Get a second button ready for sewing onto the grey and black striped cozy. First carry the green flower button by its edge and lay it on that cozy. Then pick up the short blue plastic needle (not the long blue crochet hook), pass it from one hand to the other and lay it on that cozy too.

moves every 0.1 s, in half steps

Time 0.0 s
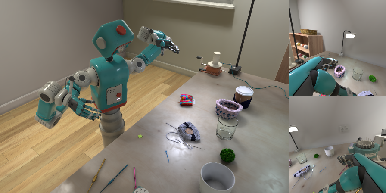C534 R457611398579547539546498411063t510492581i514569582m503570583r492570580l481569568e398639421 L529591477528550418404512474063t510508581i514431582m503430583r492430580l481431568e525600540

R500500503 L500500503
Rm500499500
Ri499500500m500487499r500493501l500499501
Rt500500499i497500499m500471490r500472496l501484505
Ri496500498m501463475r501460481l504464497
Rt500499498i497500498m501472471r502465465l505459479
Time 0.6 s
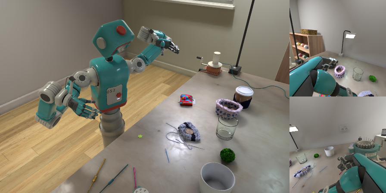C534 R457611398579547539546498411052t510493581i511568582m503542573r492544576l483552572e398639421 L529591477528550418404512474063t510508581i514431582m503430583r492430580l481431568e525600540

Rt500499499r502483468l503473470
Rr501496481l501492475
Rm501499495l500500489
Rr500500498
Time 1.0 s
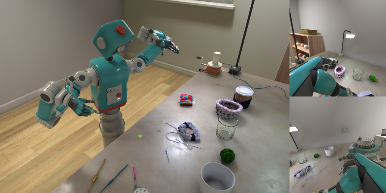C534 R457611398579547539546498411047t510492580i510569580m504528552r494526545l486526542e398639421 L529591477528550418404512474063t510508581i514431582m503430583r492430580l481431568e525600540

Rm500500497l500500498 Lm500501500
Li499500500m500513499r500507501l500501501
Lt500500499i497500499m500529490r500528496l501516505
Li496500498m501537475r501542478l504536497
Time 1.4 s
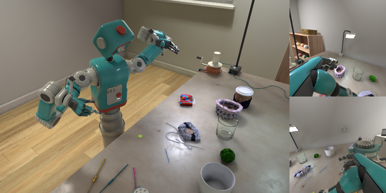C534 R457611398579547539546498411047t510492580i510569580m504528549r494526544l486526540e398639421 L529591477528550418404512474060t510507581i513431582m503444581r492439581l482435569e525600540

Lt500500498i497500498m501528471r502535465l505541479
Lr501516471l503527470
Lr500503485l501508474
Lm501501496r500500496l500500489
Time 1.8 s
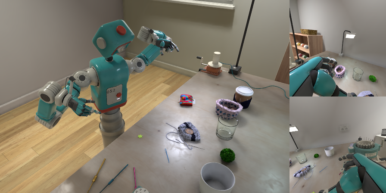C534 R457611398579547539546498411047t510492580i510569580m504528549r494526544l486526540e398639421 L529591477528550418404512474046t510507580i510431581m504472553r493473547l486475544e525600540

Lm501500497
R498504501 L498504501m500500497r500500498l500500499
R498520501e483508504 L500520500e492514506
R500538500e475518506 L500536500e487530509
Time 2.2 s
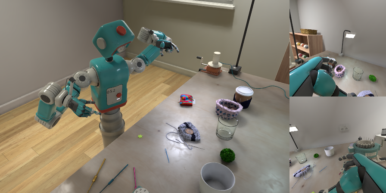C534 R457613398579547539546498411047t510492580i510569580m504528549r494526544l486526540e396640422 L529593476528551418404512474046t510507579i510431580m504472549r493474545l486474540e525601541

R500548500e477528506 L498546501r500500499l500500499e489540508
R498546501500500500500e482532505 L500548503e492542506
R498540504e487530502 L500542503r500500499e490540507
R498528504e492526499 L499528506e483532507
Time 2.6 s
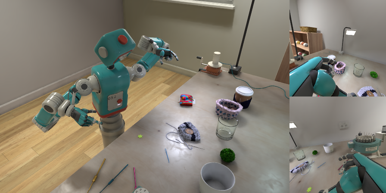C534 R457623398579547539546498411047t510492580i510569580m504528549r494526544l486526540e392646423 L529603476528551419404512474046t510507579i510431580m504472549r493474544l485474540e522611543

R498512504e493512497 Le481516508
R498500504 L498500504
hold
hold
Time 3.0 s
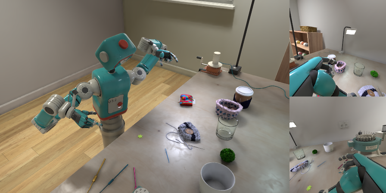C534 R457625398579547539546498411047t510492580i510569580m504528549r494526544l486526540e391648423 L529605477528550418404512474046t510507579i510431580m504472549r493474544l485474539e520613544

L500502503
hold
L501502502500502500500
L508506497501506502500
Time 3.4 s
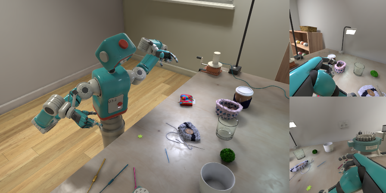C534 R457625398579547539546498411047t510492580i510569580m504528549r494526544l486526540e391648423 L529605477528550418404512474046t510507579i510431580m504472549r493474544l485474539e520613544

L516512489503512505500e520518493
L523520481506520508500e528528488
L527528472506528508500e539540482
L525538458507536507500e547548472
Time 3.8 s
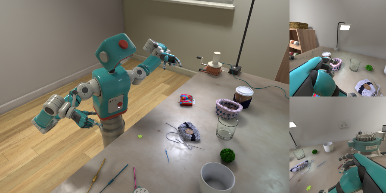C534 R457625398579547539546498411047t510492580i510569580m504528549r494526544l486526540e391648423 L534609472513555417401507489046t510507579i510431580m504472549r493474544l485474539e526619541

L520546445511544505500e551552457
L508554431513552501500e553554446
L490558416513558494500e550556431
L472562407514562485500e548550418
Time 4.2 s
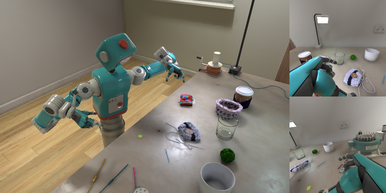C534 R457625398579547539546498411047t510492580i510569580m504528549r494526544l486526540e391648423 L534621457483562423404506527046t510507579i510431580m504472549r493474544l485474539e537631530

L451562402512566479500e538546408
L431560404510570473500e527540403
L415558410510570469500e517528398
L405554423506568464500e507516405
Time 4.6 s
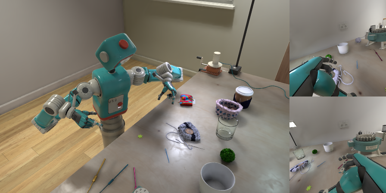C534 R457625398579548539546498411047t510492580i510569580m504528549r494526544l486526540e391648423 L520635437461574444432518571046t510507579i510431580m504472549r493474544l485474539e543639510

L403550438505562462500e500510412
L410546455502556464500e493506424
L422540469500548468500e491502438
L439532482499536474500e491500452
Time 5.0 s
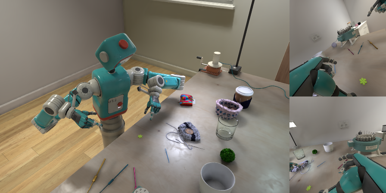C534 R457625398579547539546498411047t510492580i510569580m504528549r494526544l486526540e391648423 L501645426463585463474529592046t510507579i510431580m504472549r493474544l485474539e542640494

L457520491500524483500e491498467
L478510496500514490500
L493504500
hold
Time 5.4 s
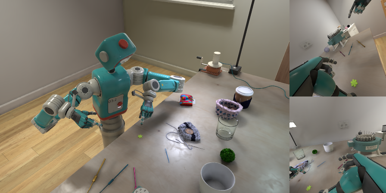C534 R457625398579547539546498411047t510492580i510569580m504528549r494526544l486526540e391647423 L495648424467588467488531594046t510507579i510431580m504472549r493474544l485474539e541640489

hold
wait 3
L499498506
hold
hold
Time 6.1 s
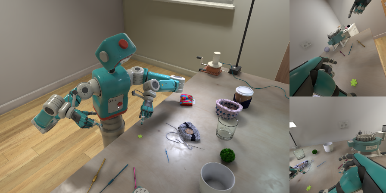C534 R457625398579547539546498411047t510492580i510569580m504528549r494526544l486526540e391647423 L495648425467588467488531594046t510507579i510431580m504472549r493474544l485474539e541640490

L499506498505500494500i500501499l501500500
L498514494512498489500t500493497i500510493
L495524489519496482500t500488493i500511493
L492532486523496477500t500489493i500511494
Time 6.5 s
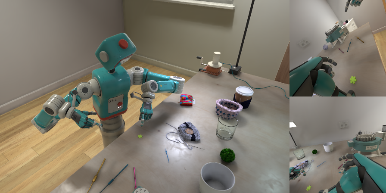C534 R457625398579547539546498411047t510492580i510569580m504528549r494526544l486526540e391647423 L495651423474593474489524596035t510501577i510440575m504472549r493474544l486474539e540639485

L494538485526496474500t500491495i501509498
L496536488526496474500t500492498i500503499
L497532492524496478500i500504500
L497526495519496482500i500504499
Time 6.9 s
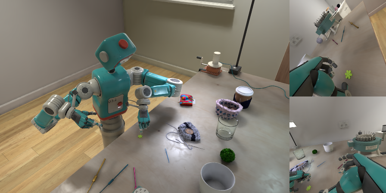C534 R457625398579547539546498411047t510492580i510569580m504528549r494526544l486526540e391647423 L494659421491599490489509599022t510492572i510447573m504472549r493474544l486474539e535637476

L496518498514498488500t501490498i502512496m500500498r500500498l500500499
L498512501509498491500t500499500i501504499m500499500r500500499l500500499
L501506502t501490498i502510497m500500499r500500498
L501504502502500499500t500504501i499494502m500500501r500500501l500500501
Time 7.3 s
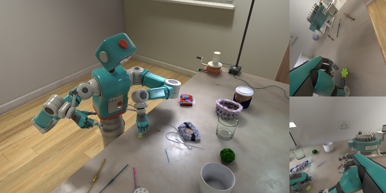C534 R457625398579547539546498411047t510492580i510569580m504528549r494526544l486526540e391647423 L494663420499600499487501599012t510485572i512455571m504471548r493474543l486474539e533637472

L500502503502500499500
hold
hold
hold
hold
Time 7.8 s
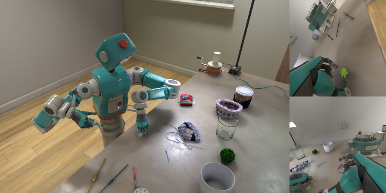C534 R457625398579547540546498411047t510492580i510569580m504528549r494526544l486526540e391647423 L494663420500600500487500599018t511488572i511449572m504472549r493474544l486474540e533637472

L500510497
L501518492
L501518494
L500514500
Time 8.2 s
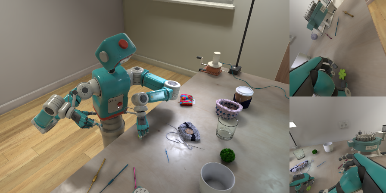C534 R457625398579547540546498411047t510492580i510569580m504528549r494526544l486526540e391647423 L494666418500600500487500599018t511489572i511449572m504472549r493474544l486474540e532638472

L500510503
hold
hold
L501502502t500495500i500504501
Lt501493500
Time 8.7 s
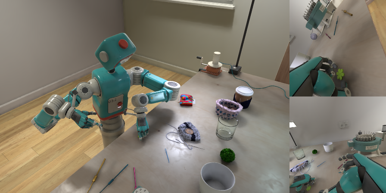C534 R457625398579547539546498411047t510492580i510569580m504528549r494526544l486526540e391647423 L494667418500600500487500599018t510488572i510449572m504472549r493474544l486474540e532639472

Li501504501
Li501505501
Lt500499500
Li500505500
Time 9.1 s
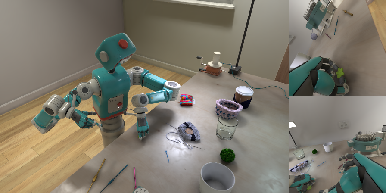C534 R457625398579547540546498411047t510492580i510569580m504528549r494526544l486526540e391647423 L494667418500600500487500599009t511482572i511453573m504472549r493474544l486474540e532639472

Lt499504500i500503500
Lt500500499i500502499r500500499l501500499
Lt500496499i500504499m500500498r500500498l501500498
L501500504t500496499
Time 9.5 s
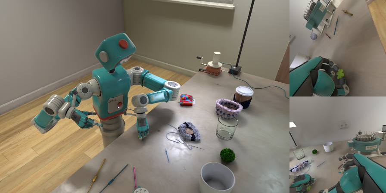C534 R457625398579547540546498411047t510492580i510569580m504528549r494526544l486526540e391647423 L494667418500600500487500599009t511483571i511456572m504472549r493474543l486474539e532639472

Lt501495499i501505499r500500498
Lm500500498r500500498l500500498
hold
Lm500500498r500500498
L500496503497500500500m500500498r500500498l500499499
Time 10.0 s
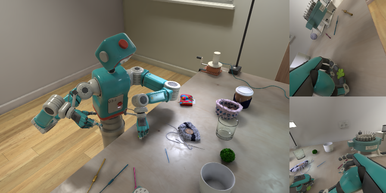C534 R457625398579547540546498411047t510492580i510569580m504528549r494526544l486526540e391647423 L494667418500600500487500599009t511482572i512456572m504472545r493474540l486474536e532639472

L500492503494500499500
L501482504489500498500
L502470506481498497500t500495498i500505498m500500499r500499499l500499499e509486509
L510460508473498497500
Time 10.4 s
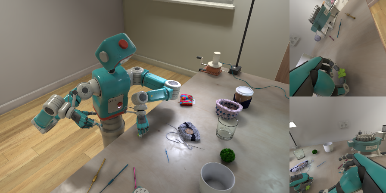C534 R457625398579547540546498411047t510492580i510569580m504528549r494526544l486526540e391648423 L494664419502600492487509599009t511482572i511457572m504471544r493474539l486473535e533638473

L522454507471498496500
L543454509465496495500t500496499i501504499m500499499r500499500
L563462510462494498500t500497499i500503499m500499500l501501501
L585472509463492499500m500500501r500500501
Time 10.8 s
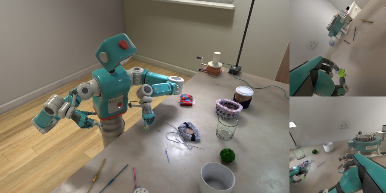C534 R457625398579547540546498411047t510492580i510569580m504528549r494526544l486526540e391648423 L503654419505594467485533593009t511482572i511457573m504471543r493473538l486473535e539637483

L599480509464492501500
L607488510469492505500
L612494510474492508500
L613498509484492511500e504494561
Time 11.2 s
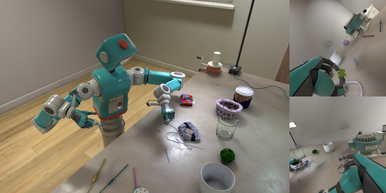C534 R457625398579547540546498411047t510492580i510569580m504528549r494526544l486526540e391648423 L526651420504584447478553582009t511482572i511457573m504471544r493473539l486474536e543640502

L613500509493492517500
L612504507502492520500
L609508506509492523500
L594508505512492524500
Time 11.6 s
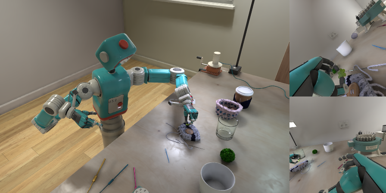C534 R457625398579547539546498411047t510492580i510569580m504528549r494526544l486526540e391648423 L550653421495585447465548580009t511482572i511457573m504471544r493473539l486474536e543638508

L571508504512494521500
L546508502510498515500
L528504502507500510500i501504499m500500501
L514504502
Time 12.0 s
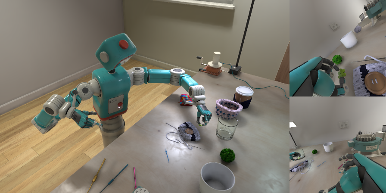C534 R457625398579547539546498411047t510492580i510569580m504528549r494526544l486526540e391648423 L561654422487587453458538582009t511482572i511457573m504471544r493473539l486474536e544637504

L504502502504500502500
L501500502
hold
hold
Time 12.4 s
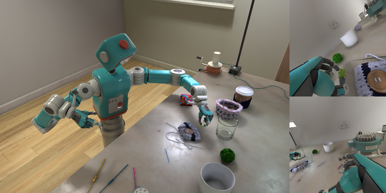C534 R457625398579547539546498411047t510492580i510569580m504528549r494526544l486526540e391648423 L563655422485588455458536583009t511483572i512457573m504471545r493473539l486474536e543637503

hold
hold
L497498502
L496498501
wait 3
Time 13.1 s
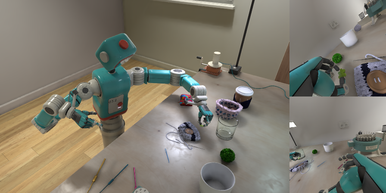C534 R457625398579547539546498411047t510492580i510569580m504528549r494526544l486526540e391648423 L563655422485588455458536583009t511483572i512457573m504471545r493473539l486474536e543637503

L489504495508498497500
L481508487515496494500
L475514481523494491500
L472520478528492488500
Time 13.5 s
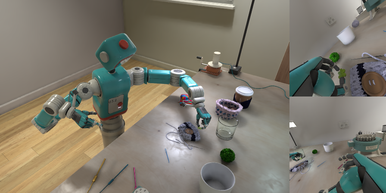C534 R457625398579547539546498411047t510492580i510569580m504528549r494526544l486526540e391648423 L560657419490593464457528586009t511483572i512457573m504471545r493473539l486474536e543636499

L475520481525494487500
L481518487522496490500
L488520494513496494500
L492520496505498497500
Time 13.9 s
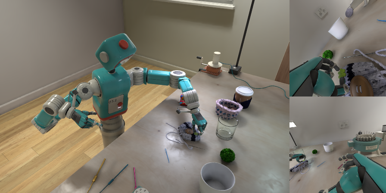C534 R457625398579547539546498411047t510492580i510569580m504528549r494526544l486526540e391648423 L556662416498598479455518587009t511483572i512457573m504471545r493473539l486474536e542635493

L494516499502500499500
L497510502
hold
hold
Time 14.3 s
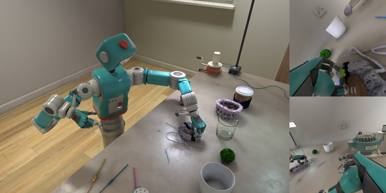C534 R457625398579547539546498411047t510492580i510569580m504528549r494526544l486526540e391648423 L556664416499598479455518588009t511483572i512457573m504471545r493473539l486474536e542636493

hold
hold
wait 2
Rt500506497i500492495 Lt501498500i500502499
Rt500512492i500489492 Lt499500500i500501500
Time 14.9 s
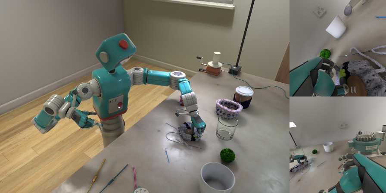C534 R457625398579547539546498411045t510493580i510567580m504528549r494526544l486526540e391648423 L556664416499598480455518588009t511483572i512457573m504471545r493473539l486474536e542636493

Ri500489493 Lt500502500i500498500
Rt499510494i500490496 Lt499504500i500496500
Rt500511498i500490499
Rt501512499i501489500 Lt500504500
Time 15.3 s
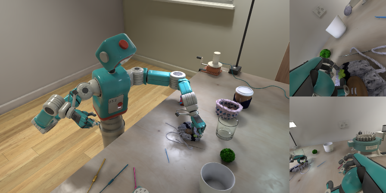C534 R457625398579547539546498411023t510507572i510552573m504528549r494526544l486526540e391648423 L556664416499598480455518588013t510485572i512454573m504471545r493473539l486474536e542636493

Rt502510500i501495500 Lt500503500
Rt501506500i501495500
Rt500500499i501495498r500500499l500500499
Rt500499500i500498500r499500500
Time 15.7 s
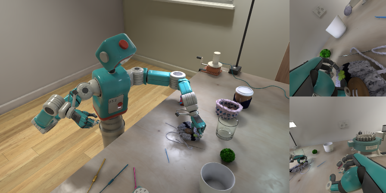C534 R457625398579547539546498411010t511516572i511545572m504528549r494526544l486526540e391648423 L556664416499598480455518588015t510487572i512453573m504471545r493473539l486474536e542636493

Rt500501500i500499500r499500500
Rt501510497i502490496m500500499r500500499
R501498502497500500500t500502500i500500501m500501500r501500500 L498494501
R506498498494498502500 L498486501
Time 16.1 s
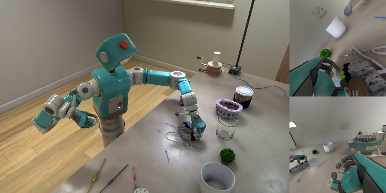C534 R457625398579548539546498411002t511521570i513538571m504528548r493526543l485526539e391648423 L556664416499598480455518588015t510487572i512453573m504471545r493473539l486474536e542636492

R513498494489496505500m500500501r500500501 L496480501497498500500
R520500491485496506500 L490478500490492500500t500499500i500499500m500500501r500500501l500500501
R524500488483496507500 L486476498482486498500i499499500m500500502l500501502
R524500488483494507500 L482476495476482497500m500500503r500500501
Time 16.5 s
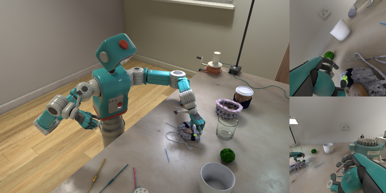C534 R461625395575555536549491413008t511518572i511544573m504529549r493526544l486526539e395647420 L554659415501596473450524583015t510487572i511452573m504471546r493473540l486474536e542635494

R524502488483494507500 L475478493473480499500t500499500r500500501l500501502
R524502488483496507500 L471482491473478499500m500500502r500500501e499502496
R524504486483496507500 L468486489473474499500r500500501
R522506487483494507500 L464486486474472501500r500500501
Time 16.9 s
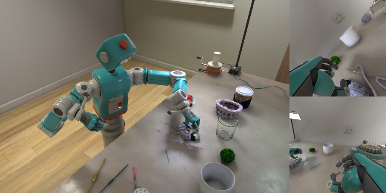C534 R466626392571563532553483417009t511518572i511544573m504528549r493526544l486526539e401646416 L549655412508589455438540568015t510486572i511452573m504471549r494473541l486475538e542636494

R524506488483494507500 L461490483478472503500r500500501l500500501
R524508488483496507500 L457492481481472504500r500500501
R522510490483496507500 L456496479483468504500r500500501
R520510491483496507500 L456498479485466506500r500500501l500499500
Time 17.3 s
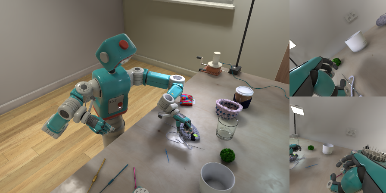C534 R471628389566571526557476422009t511518572i511544573m504528549r493526544l486526539e406646414 L540654407517582445424546546015t510486572i511452573m504471549r494473543l486475539e540639485

R520512491483494507500 L455502478490466510500
R520514491483494507500 L455504478495468511500
R520516491483496507500 L455506478499468513500
R519518492481496508500 L456508479503468515500
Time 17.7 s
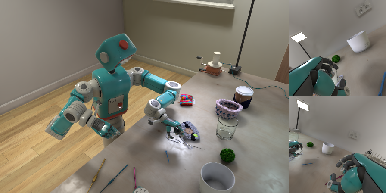C534 R476631386561577519562469427009t511518572i511544573m504528549r493526544l486526539e410647413 L531655402524581446412542523015t510486572i511452573m504471549r494473543l486474539e532641471

R515520494481494508500 L459510480507468517500
R514522495483494507500 L463510482510470518500
R514520495485496506500 L466512482513474518500e442488452
R510516498486496505500 L469514483515474521500
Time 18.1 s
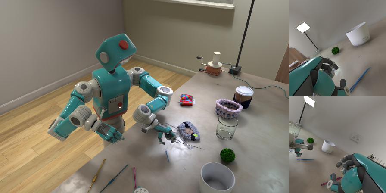C534 R479636384556582511566464434009t511518572i511544573m504528549r493526544l486526539e412648413 L522657397524587458404529505015t510486572i511452573m504471549r494473543l486474539e520640460

R507512500491496504500 L475514488514478520500
R506508501495498503500 L480514492511482516500
R504504502497500502500 L487512495511488512500
L492508499509492509500e469488487
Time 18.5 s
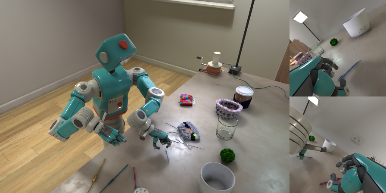C534 R480639383554584508568462437009t511518572i511544573m504528549r493526544l486526539e412649413 L518661394518593470402517493015t510486572i511452573m504471549r494473543l486474539e510638454

L497504502505494507500e481488494
L500500503
L500500503
hold
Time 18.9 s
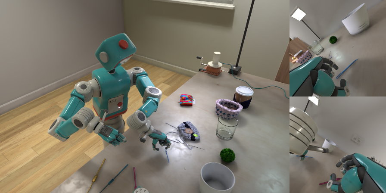C534 R480639383554584508568462437009t511518572i511544573m504528549r493526544l486526539e412649413 L517661394516595472401514491015t510486572i511452573m504471549r494473543l486474539e508637453

hold
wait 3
R500496507 L501500509
hold
L502498506
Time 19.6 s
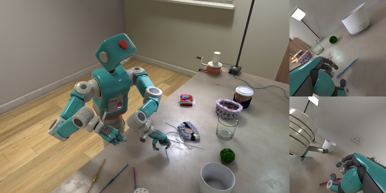C534 R480638383554584508568462437009t511518572i511544573m504528549r493526544l486526539e412648413 L517662394516595472401514491015t510486572i511452573m504471549r494473543l486474539e508637454

hold
hold
L506502505501498504500t501495500i501505500
L512504504502496510500t500497500i500503499e496490501
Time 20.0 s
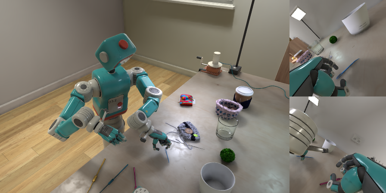C534 R480638383554584508568462437009t511518572i511544573m504528549r493526544l486526539e412648413 L518662394515595472401513491013t511485572i511453573m504471549r494473543l486474539e508637454

L518508502503496515500t501496500i501504500e496486501
L521512502504496517500t500498499i500502499e493490500
L518516505503496515500t500498500i500502500
L511514505502496510500i500503499
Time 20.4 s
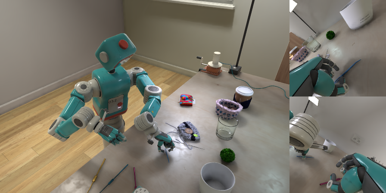C534 R480638383554584508568462437009t511518572i511544573m504528549r493526544l486526539e412648413 L521665394505597475401502488008t511481572i511457572m504471549r494473543l486474539e508635454

L503512505i500500501
L499512506t500499499i500503499
L500508507t501500500i500499500
L500504507t500501500
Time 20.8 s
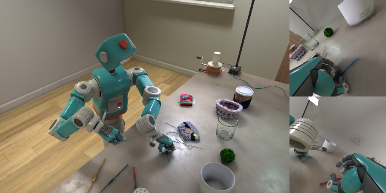C534 R480638383554584508568462437009t511518572i511544573m504528549r493526544l486526539e412648413 L522667393504597476401500487006t511480571i511458572m504471549r494473543l486474539e507636453

L500502507t500501501
Li500499501
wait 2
Lt500496501i500504501
hold
Li500504501
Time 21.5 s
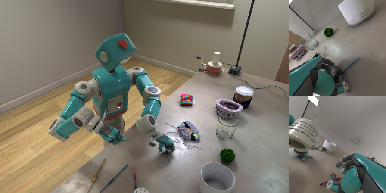C534 R480638383554584508568462437009t511518572i511544573m504528549r493526544l486526539e412648413 L522667394504597476401500487003t512478572i512460573m504471549r494473543l486474539e507636453

Lt499497500i500505500
Li500505500
Lt499498500
Lt500498501i501504500
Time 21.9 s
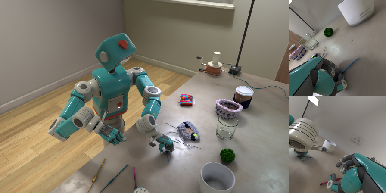C534 R480638383554584508568462437009t511518572i511544573m504528549r493526544l486526539e412648413 L522667394504597476401500487000t512476571i512465573m504471549r494473543l486474539e507636453

Lt500497501
Li500502500
Lt500500499i500501499
Lt500497498i500505497m500500499r500500499l501500499
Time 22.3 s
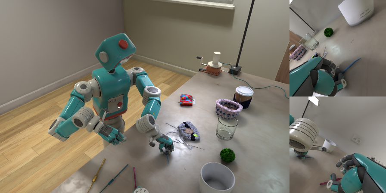C534 R480638383554584508568462437009t511518572i511544573m504528549r493526544l486526539e412648413 L522667394504597476401500487000t512475572i513466573m504471549r494473543l486474539e507636453

Lt500496498m500500498r500500498l501500498
hold
Lm500500498r500500498
hold
Lm500500498r500500498l500500498
hold
L499498506
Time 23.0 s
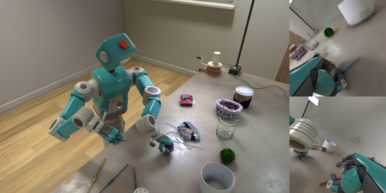C534 R480638383554584508568462437009t511518572i511544573m504528549r493526544l486526539e412648413 L522667394504597476401500487000t512475571i513467573m504471545r494473540l486474536e507636453

L499490506m500500498r500499499l500499499
L500484507498504497500i501504498
L499480508497510492500t500498499i500502499
L499474508495516486500l500500501
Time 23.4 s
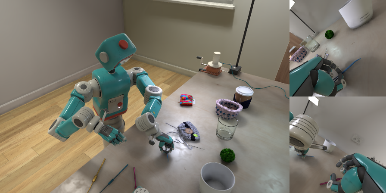C534 R480638383554584508568462437009t511518572i511544573m504528549r493526544l486526539e412648413 L522665394505597475401503490000t511475572i513467573m504471543r494472539l486473535e509635454

R501498504 L499468508493522480500m500500501r500500501
R503500505 L499464513491524477500t501497499i501503498e534484518
R506500508 L497466517491526477500
R511498512500500503500 L497468519494526477500
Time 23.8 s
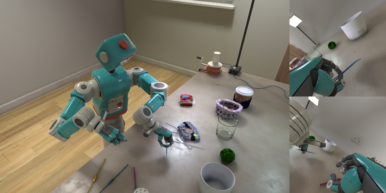C534 R480638384554584508568462437009t511518572i511544573m504528549r493526544l486526539e412649413 L522658395516593468402519507000t512475572i513467573m504471544r494472540l486473536e517632458

R516496516502500506500 L497470524494526477500
R524498520503502508500 L498474528493526476500
R531498527501502509500 L497478531491526477500
R537498532501500512500 L497480534491526477500
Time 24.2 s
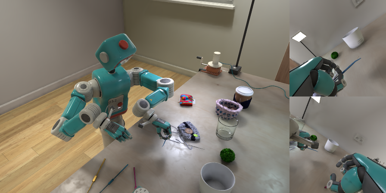C534 R485638388549587509569467436009t511518572i511544573m504528549r493526544l486526539e417647411 L521652400525588459410536524000t512475572i513467573m504471544r494472540l486473536e525629464

R545498537503500515500 L496484537493526476500
R550500540505502514500 L495486538493526476500
R551502542505502514500 L496488537492524479500
R550502543503502515500 L496492537492524479500
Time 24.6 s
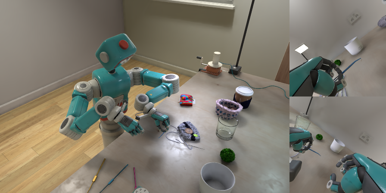C534 R495639396540591511572476435009t511518572i511544573m504528549r493526544l486526539e427644410 L521649407531580449424553538000t512475572i513467573m504471544r494472540l486473536e532628471

R550504543503502515500 L495492538493526476500e528494539
R550506543503502515500 L496494537494524477500e522490536
R549508542503502515500 L496496529496520483500e516498530
R544510538505502514500 L496496522496514488500
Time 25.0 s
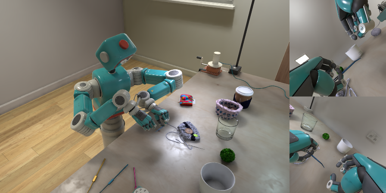C534 R506640404529595513573486433009t511518572i511544573m504528549r493526544l486526539e439640412 L520647414533573440441566547000t512475572i513467573m504471544r494472540l486473536e536627479

R535512532504500512500 L497498517496510491500
R524512524503500508500 L498498511498506494500
R515510519502500506500 L497498507499504496500
R508506511
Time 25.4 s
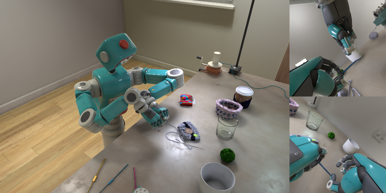C534 R512643410522596515574493433009t511518572i511544573m504528549r493526544l486526539e445638414 L520647416533570437447569549000t512475572i513467573m504471544r494472540l486473536e538627482

R502502506501500502500
R500500503
R500500503
hold
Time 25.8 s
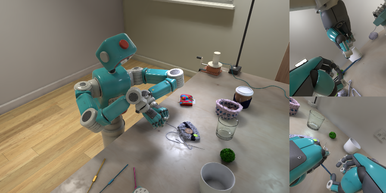C534 R513644410521596515574494432009t511518572i511544573m504528549r493526544l486526539e446638414 L520647416533570437447569549000t512475572i513467573m504471544r494472540l486473536e538627482

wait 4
R496498501 L497498500
L496498498
R496498501
hold
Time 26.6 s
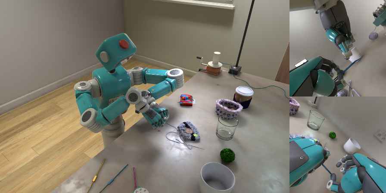C534 R513643410522596515574494432009t511518572i511544573m504528549r493526544l486526539e446638414 L520647416533570437447569549000t512475572i513467573m504471544r494472540l486473536e538627482

hold
R498510504
R500522507
R502520506
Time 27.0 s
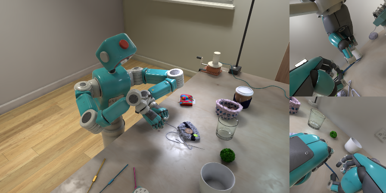C534 R513646411522596515574494432009t511518572i511544573m504528549r493526544l486526539e446640414 L520647416533570437447569549000t512475572i513467573m504471544r494472540l486473536e538627482

R501514504 Lm500500501
R498508504 Lt502496498
R497504502
hold
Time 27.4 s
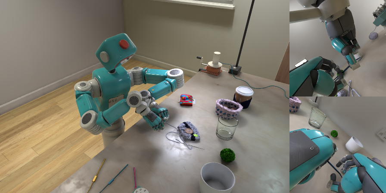C534 R513648411522596515574494433009t511518572i511544573m504528549r493526544l486526539e446641414 L520647416533570437447569549000t513475572i513467573m504471545r494472540l486473536e538627482

R498500501
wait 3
Rt500502500i500498499
hold
R498496501i500499500
hold
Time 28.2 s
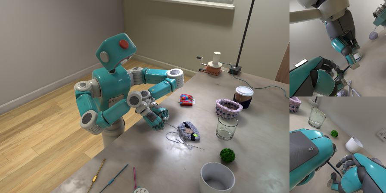C534 R514648411522596515574494432006t511519572i511543573m504528549r493526544l486526539e446641414 L520647416533570437447569549000t513475572i513467573m504471545r494472540l486473536e538627482

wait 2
R497500502t500504500i500495500
hold
Ri500494500
Rt500502500i501494499
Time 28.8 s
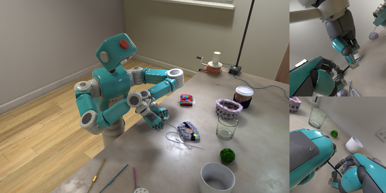C534 R513648411522596515574494433001t511523572i512539574m504528549r493526544l486526539e446641414 L520647416533570437447569549000t513475572i513467573m504471545r494472540l486473536e538627482

Rt500502500i501494499
Rt500502500
Rt500501500i500499500
Rt501502498i501497498r500500499
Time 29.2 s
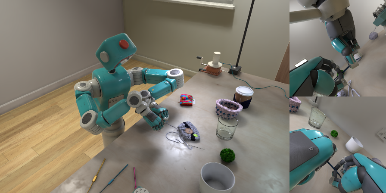C534 R513648411522596515574494432000t511524572i512535573m504528549r493526544l486526539e446641414 L520647416533570437447569549000t513475572i513467573m504471545r494472540l486473536e538627482

Rt501504497i501495496m500500498r500500498l501501499
Rl501500498
Rt500505498i500495497r500500498
Rm500500498r500500498l500500498
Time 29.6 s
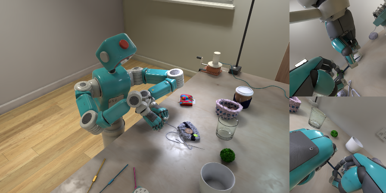C534 R513648411522596515574494432000t512525571i513534572m504528547r493526542l486526538e446641414 L520647416533570437447569549000t513475572i513467573m504471545r494472540l486473536e538627482

Ri501496499 Lt500496498i500503499
Rm500500498r500500498l500500498
Ri501495498m500500498l500500499
Rt500502499i500497498m500500499
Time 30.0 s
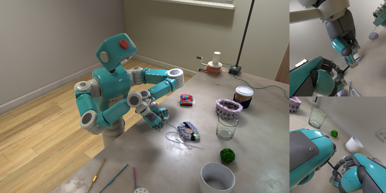C534 R513648411522596515574494432000t511525571i513534573m504528545r494526540l486526535e446641414 L520647416533570437447569549000t513475572i513467573m504471545r494472540l486473536e538627482

Rt500499500i499500499m500500501r500500501l500500501
Rt500498500i499502499
Rt500496500i500504499
Rt500493501i499508500m500500501r500500501l500500501
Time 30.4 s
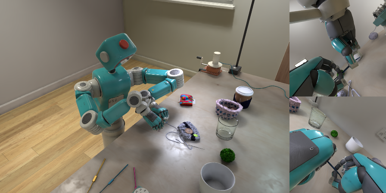C534 R513648411522596515574494433000t511523572i512536572m504528546r494526540l486526536e446641414 L520647416533570437447569549000t512475572i513467573m504471545r494472540l486473536e538627482

Rt500495500m500500501r500500501
Rt500498500m500500502r500500502l500499502
Rm500500502r500500502
Rl500500501
Rm500500501l501500501
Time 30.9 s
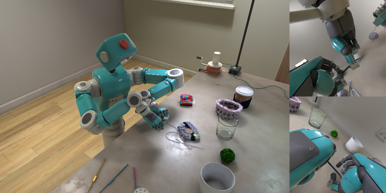C534 R513648411522596515574494433007t511519572i511543573m504528548r494526543l486525539e446641414 L520647416533570437447569549000t512475572i513467573m504471545r494472540l486473536e538627482

hold
Rl500500501
hold
Rt500505500i501495500r500501501
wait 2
Ri500495500
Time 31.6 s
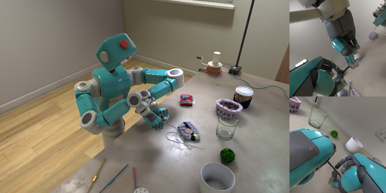C534 R513648411522596515574494433000t511523572i512539573m504528548r494527544l486525539e446641414 L520647416533570437447569549000t512475572i513467573m504471545r494472540l486473536e538627482

Rt500501500i500495500
Rt500502500i500495500
Rt500503500i501496499
Rt500499500i500499499
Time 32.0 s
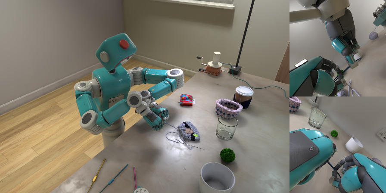C534 R513648411522596515574494432000t511524572i512535574m504528548r494527544l486525539e446641414 L520647416533570437447569549000t512475572i513467573m504471545r494472540l486473536e538627482

Rt501503498i501496497r500500499
Rt501504497i501495497m500500498r500500498l501500498
hold
Rt500505498m500500498r500500498 Lt499497499i500503498
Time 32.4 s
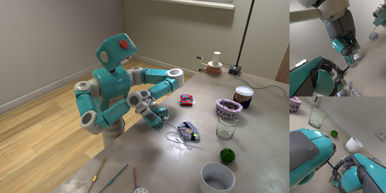C534 R513648411522596515574494432000t512525571i513534573m504528547r494527542l486525538e446641414 L520647416533570437447569549000t512475572i513467573m504471545r494472540l486473536e538627482

Rm500500498r500500498l500500498
Ri500495498m500500498
Rm500500498r500500498
Lt500498499i500502499
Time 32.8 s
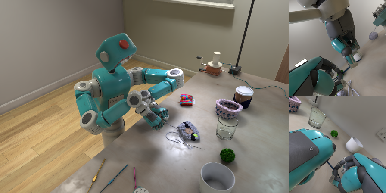C534 R514648411522596515574494432000t512525572i512534573m504528544r494527540l486525536e446641414 L520647416533570437447569549000t511475572i512467573m504471545r494472540l486473536e538627482

Lt501500500i501500500
Lt501502500i500498500
Ri501495497m500501499r500501499l500501499 Lt500504500i499496500
Lt499511500i498487500m500500501r500500501l500500501
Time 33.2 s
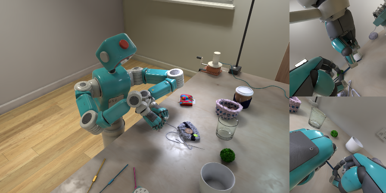C534 R513648411522596515574494432000t512525572i512534573m504529544r494527539l486526536e446641414 L520647416533570437447569549000t512478572i512464573m504471545r494472540l486473536e538627482

Lt499513500i498485500l500501502
Lm500501502r500500502
Lt499503500m500500503l500501502
L497500502
Lr500501502
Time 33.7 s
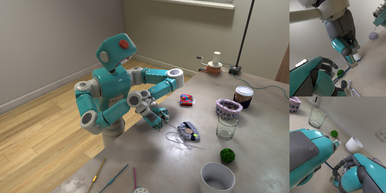C534 R513648411522596515574494433000t511525572i512533573m504529543r494528539l486526535e446641414 L519647416533570437447569549017t510488572i511450573m504472548r494473542l486474538e538627482

L496496505
L495490511
L498482521
L509476533l500500501
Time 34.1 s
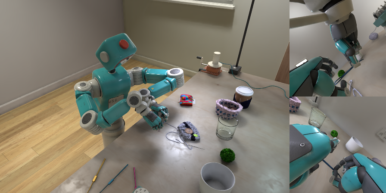C534 R513648411522596515574494433000t511525572i512533573m504529543r494528539l486526535e446641414 L519645418533570437447569549017t510488572i511450573m504471549r494474543l486474539e538626483

L533472540501504502500
L564474543502508503500
R502498503497500500500 L583478552505512507500
R509498509494500499500 L580484566509518509500
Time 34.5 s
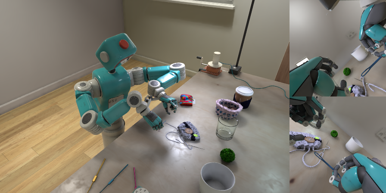C534 R514648411522597515574494433000t511525572i512533573m504529543r494528539l486526535e446641414 L531640427528572437448567553017t510487572i511450573m504471549r494474543l486474540e543627504

R519496516492498499500e522506511 L573488576510522510500
R530496523488496496500e529500514 L566492581511526512500
R543498531484496494500e538496520 L570494576511526512500
R556498539477494492500e543484523 L577490565509526513500
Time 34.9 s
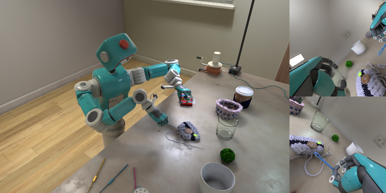C534 R521648416524597506575486435000t511525572i512533573m504529543r494528539l486526535e452641417 L547639444510579440453557567017t510487572i511450573m504471549r494474543l486474540e537634530

R564504543474492491500e543480526 L578488553508524511500
R564510543473492492500e543480531 L566490542506522508500
R556516539475494493500e539482531 L545492530503516505500
R542522532480494492500e530488525 L527494518502512503500
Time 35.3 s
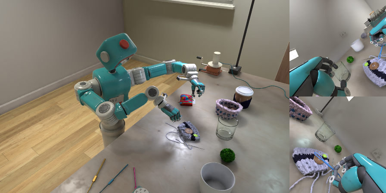C534 R535650424529595489577470443000t511525572i512533573m504529543r494528539l486526535e461636423 L561637453496582442460551576017t510487572i511450573m504471549r494474543l486474540e536636533

R527526520485496493500e523496518 L512496511
R514524512489498495500e512498511
R503516505493498497500
R498510504496498498500
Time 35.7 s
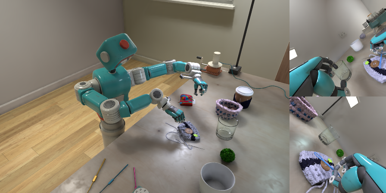C534 R540655427533593482577463448000t511525572i512533573m504529543r494528539l486526535e463635425 L564637455493582443462550577017t510487572i511450573m504471549r494474543l486474540e536636533

hold
hold
hold
hold
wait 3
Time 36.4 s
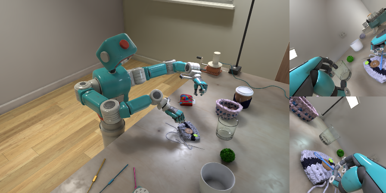C534 R540655427533592481577462449000t511525572i512533573m504529543r494528539l486526535e463636425 L563637455493582443462550577017t510487572i511450573m504471549r494474543l486474540e536636533

R507504500504500509500e516484516
R516510499507500517500 L496498501
R517514500508498519500e523486530
R512516499509498516500
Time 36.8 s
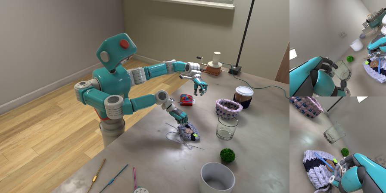C534 R543658427522597486581474448000t511525572i512533573m504529543r494528539l486526535e467633429 L563637455493582443462550577017t510487572i511450573m504471549r494474543l486474540e536635533

R506516498505500511500
R501516502503500508500
R498512501
R497508502
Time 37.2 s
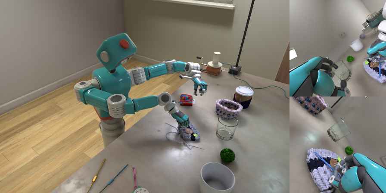C534 R544662427517598488582479447000t511525572i512533573m504529543r494528539l486526535e469633432 L563637455493582443462550577017t510487572i511450573m504471549r494474543l486474540e536635533

hold
R496500501
hold
R496498501
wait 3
R494498502
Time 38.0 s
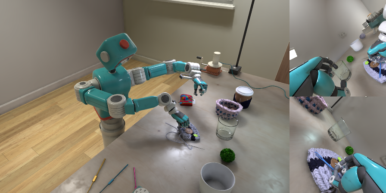C534 R544662427517598488582479447000t511525572i512534573m504529543r494528539l486526535e469634432 L563637455493582443462550577017t510487572i511450573m504471549r494474543l486474540e536635533

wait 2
R496498501
hold
Ri501496497l500501500
Rt500500499i500501499m500500501r500500501l500500501
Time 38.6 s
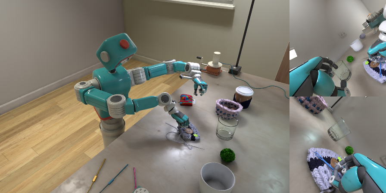C534 R544662427517598488582479447000t511525572i513534573m504529543r494528539l486527535e469634432 L563637455493582443462550577017t510487572i511450573m504471549r494474543l486474540e536635533

Rt500495501i499508500m500498503r500499503l500500502
Rt500493501i499510500m500499505r500499502l500498503
Rm500500504
Ri499504500m500501503r500500503l500500503
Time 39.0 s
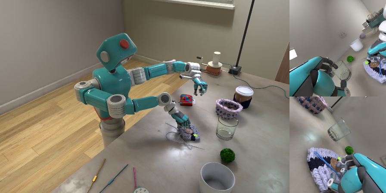C534 R544662427517598488582479447007t511519572i512543573m504528548r494527541l486525538e469634432 L563637455493582443462550577017t510487572i511450573m504471549r494474543l486474540e536635533

Rr500499502
Rr500500502
R496494501
R494488502
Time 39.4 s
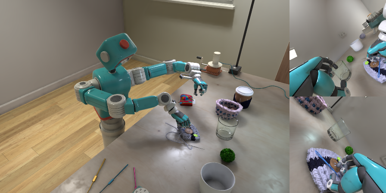C534 R544661427517598488582479447008t511518572i511544573m504529549r494527543l486526540e469633432 L563637455493582443462550577017t510487572i511450573m504471549r494474543l486474540e536635533

R488476501
R482460498e489474491
R463448492501498492500e470468467
R438440485503496481500e436472440
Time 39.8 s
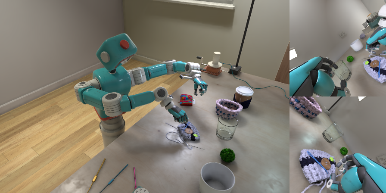C534 R539652425522597489582476448008t511518572i511544573m504529549r494527543l486526540e465628428 L563637455493582443462550577017t510487572i511450573m504471549r494474543l486474540e536636533

R416440481506494474500
R406448480507492471500
R403458480507490471500
R402466478505490472500e393528458
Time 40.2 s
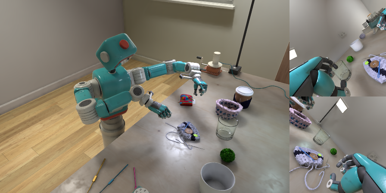C534 R519642421543590496578461451008t511518572i511544573m504529549r494527543l486526540e443626414 L563637455493582443462550577017t510487572i511450573m504471549r494474543l486474540e536636533

R409472478503492473500
R424478482504494478500
R443486489504496485500
R461492493502498489500
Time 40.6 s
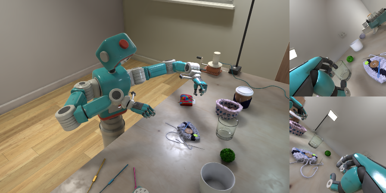C534 R505637417555583499573451453008t511518572i511544573m504529549r494527543l486526540e424631410 L563637455493582443462550577017t510487572i511450573m504471549r494474543l486474540e536635533

R478496496
hold
hold
R498498501
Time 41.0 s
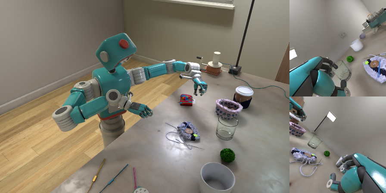C534 R504637417557582500573450453008t511518572i511544573m504529549r494527543l486526540e421632410 L563637455493582443462550577017t510487572i511450573m504471549r494474543l486474540e536635533

hold
hold
hold
hold
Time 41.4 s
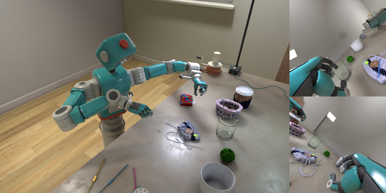C534 R504637417557582500573450453008t511518572i511544573m504529549r494527543l486526540e421632410 L563637455493582443462550577017t510487572i511450573m504471549r494474543l486474540e536635533

hold
hold
hold
hold
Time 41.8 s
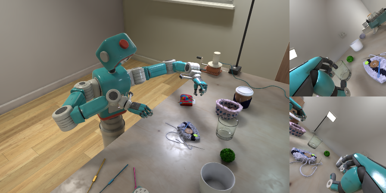C534 R504637417557582500573450453008t511518572i511544573m504529549r494527543l486526540e421632410 L563637455493582443462550577017t510487572i511450573m504471549r494474543l486474540e536635533

done
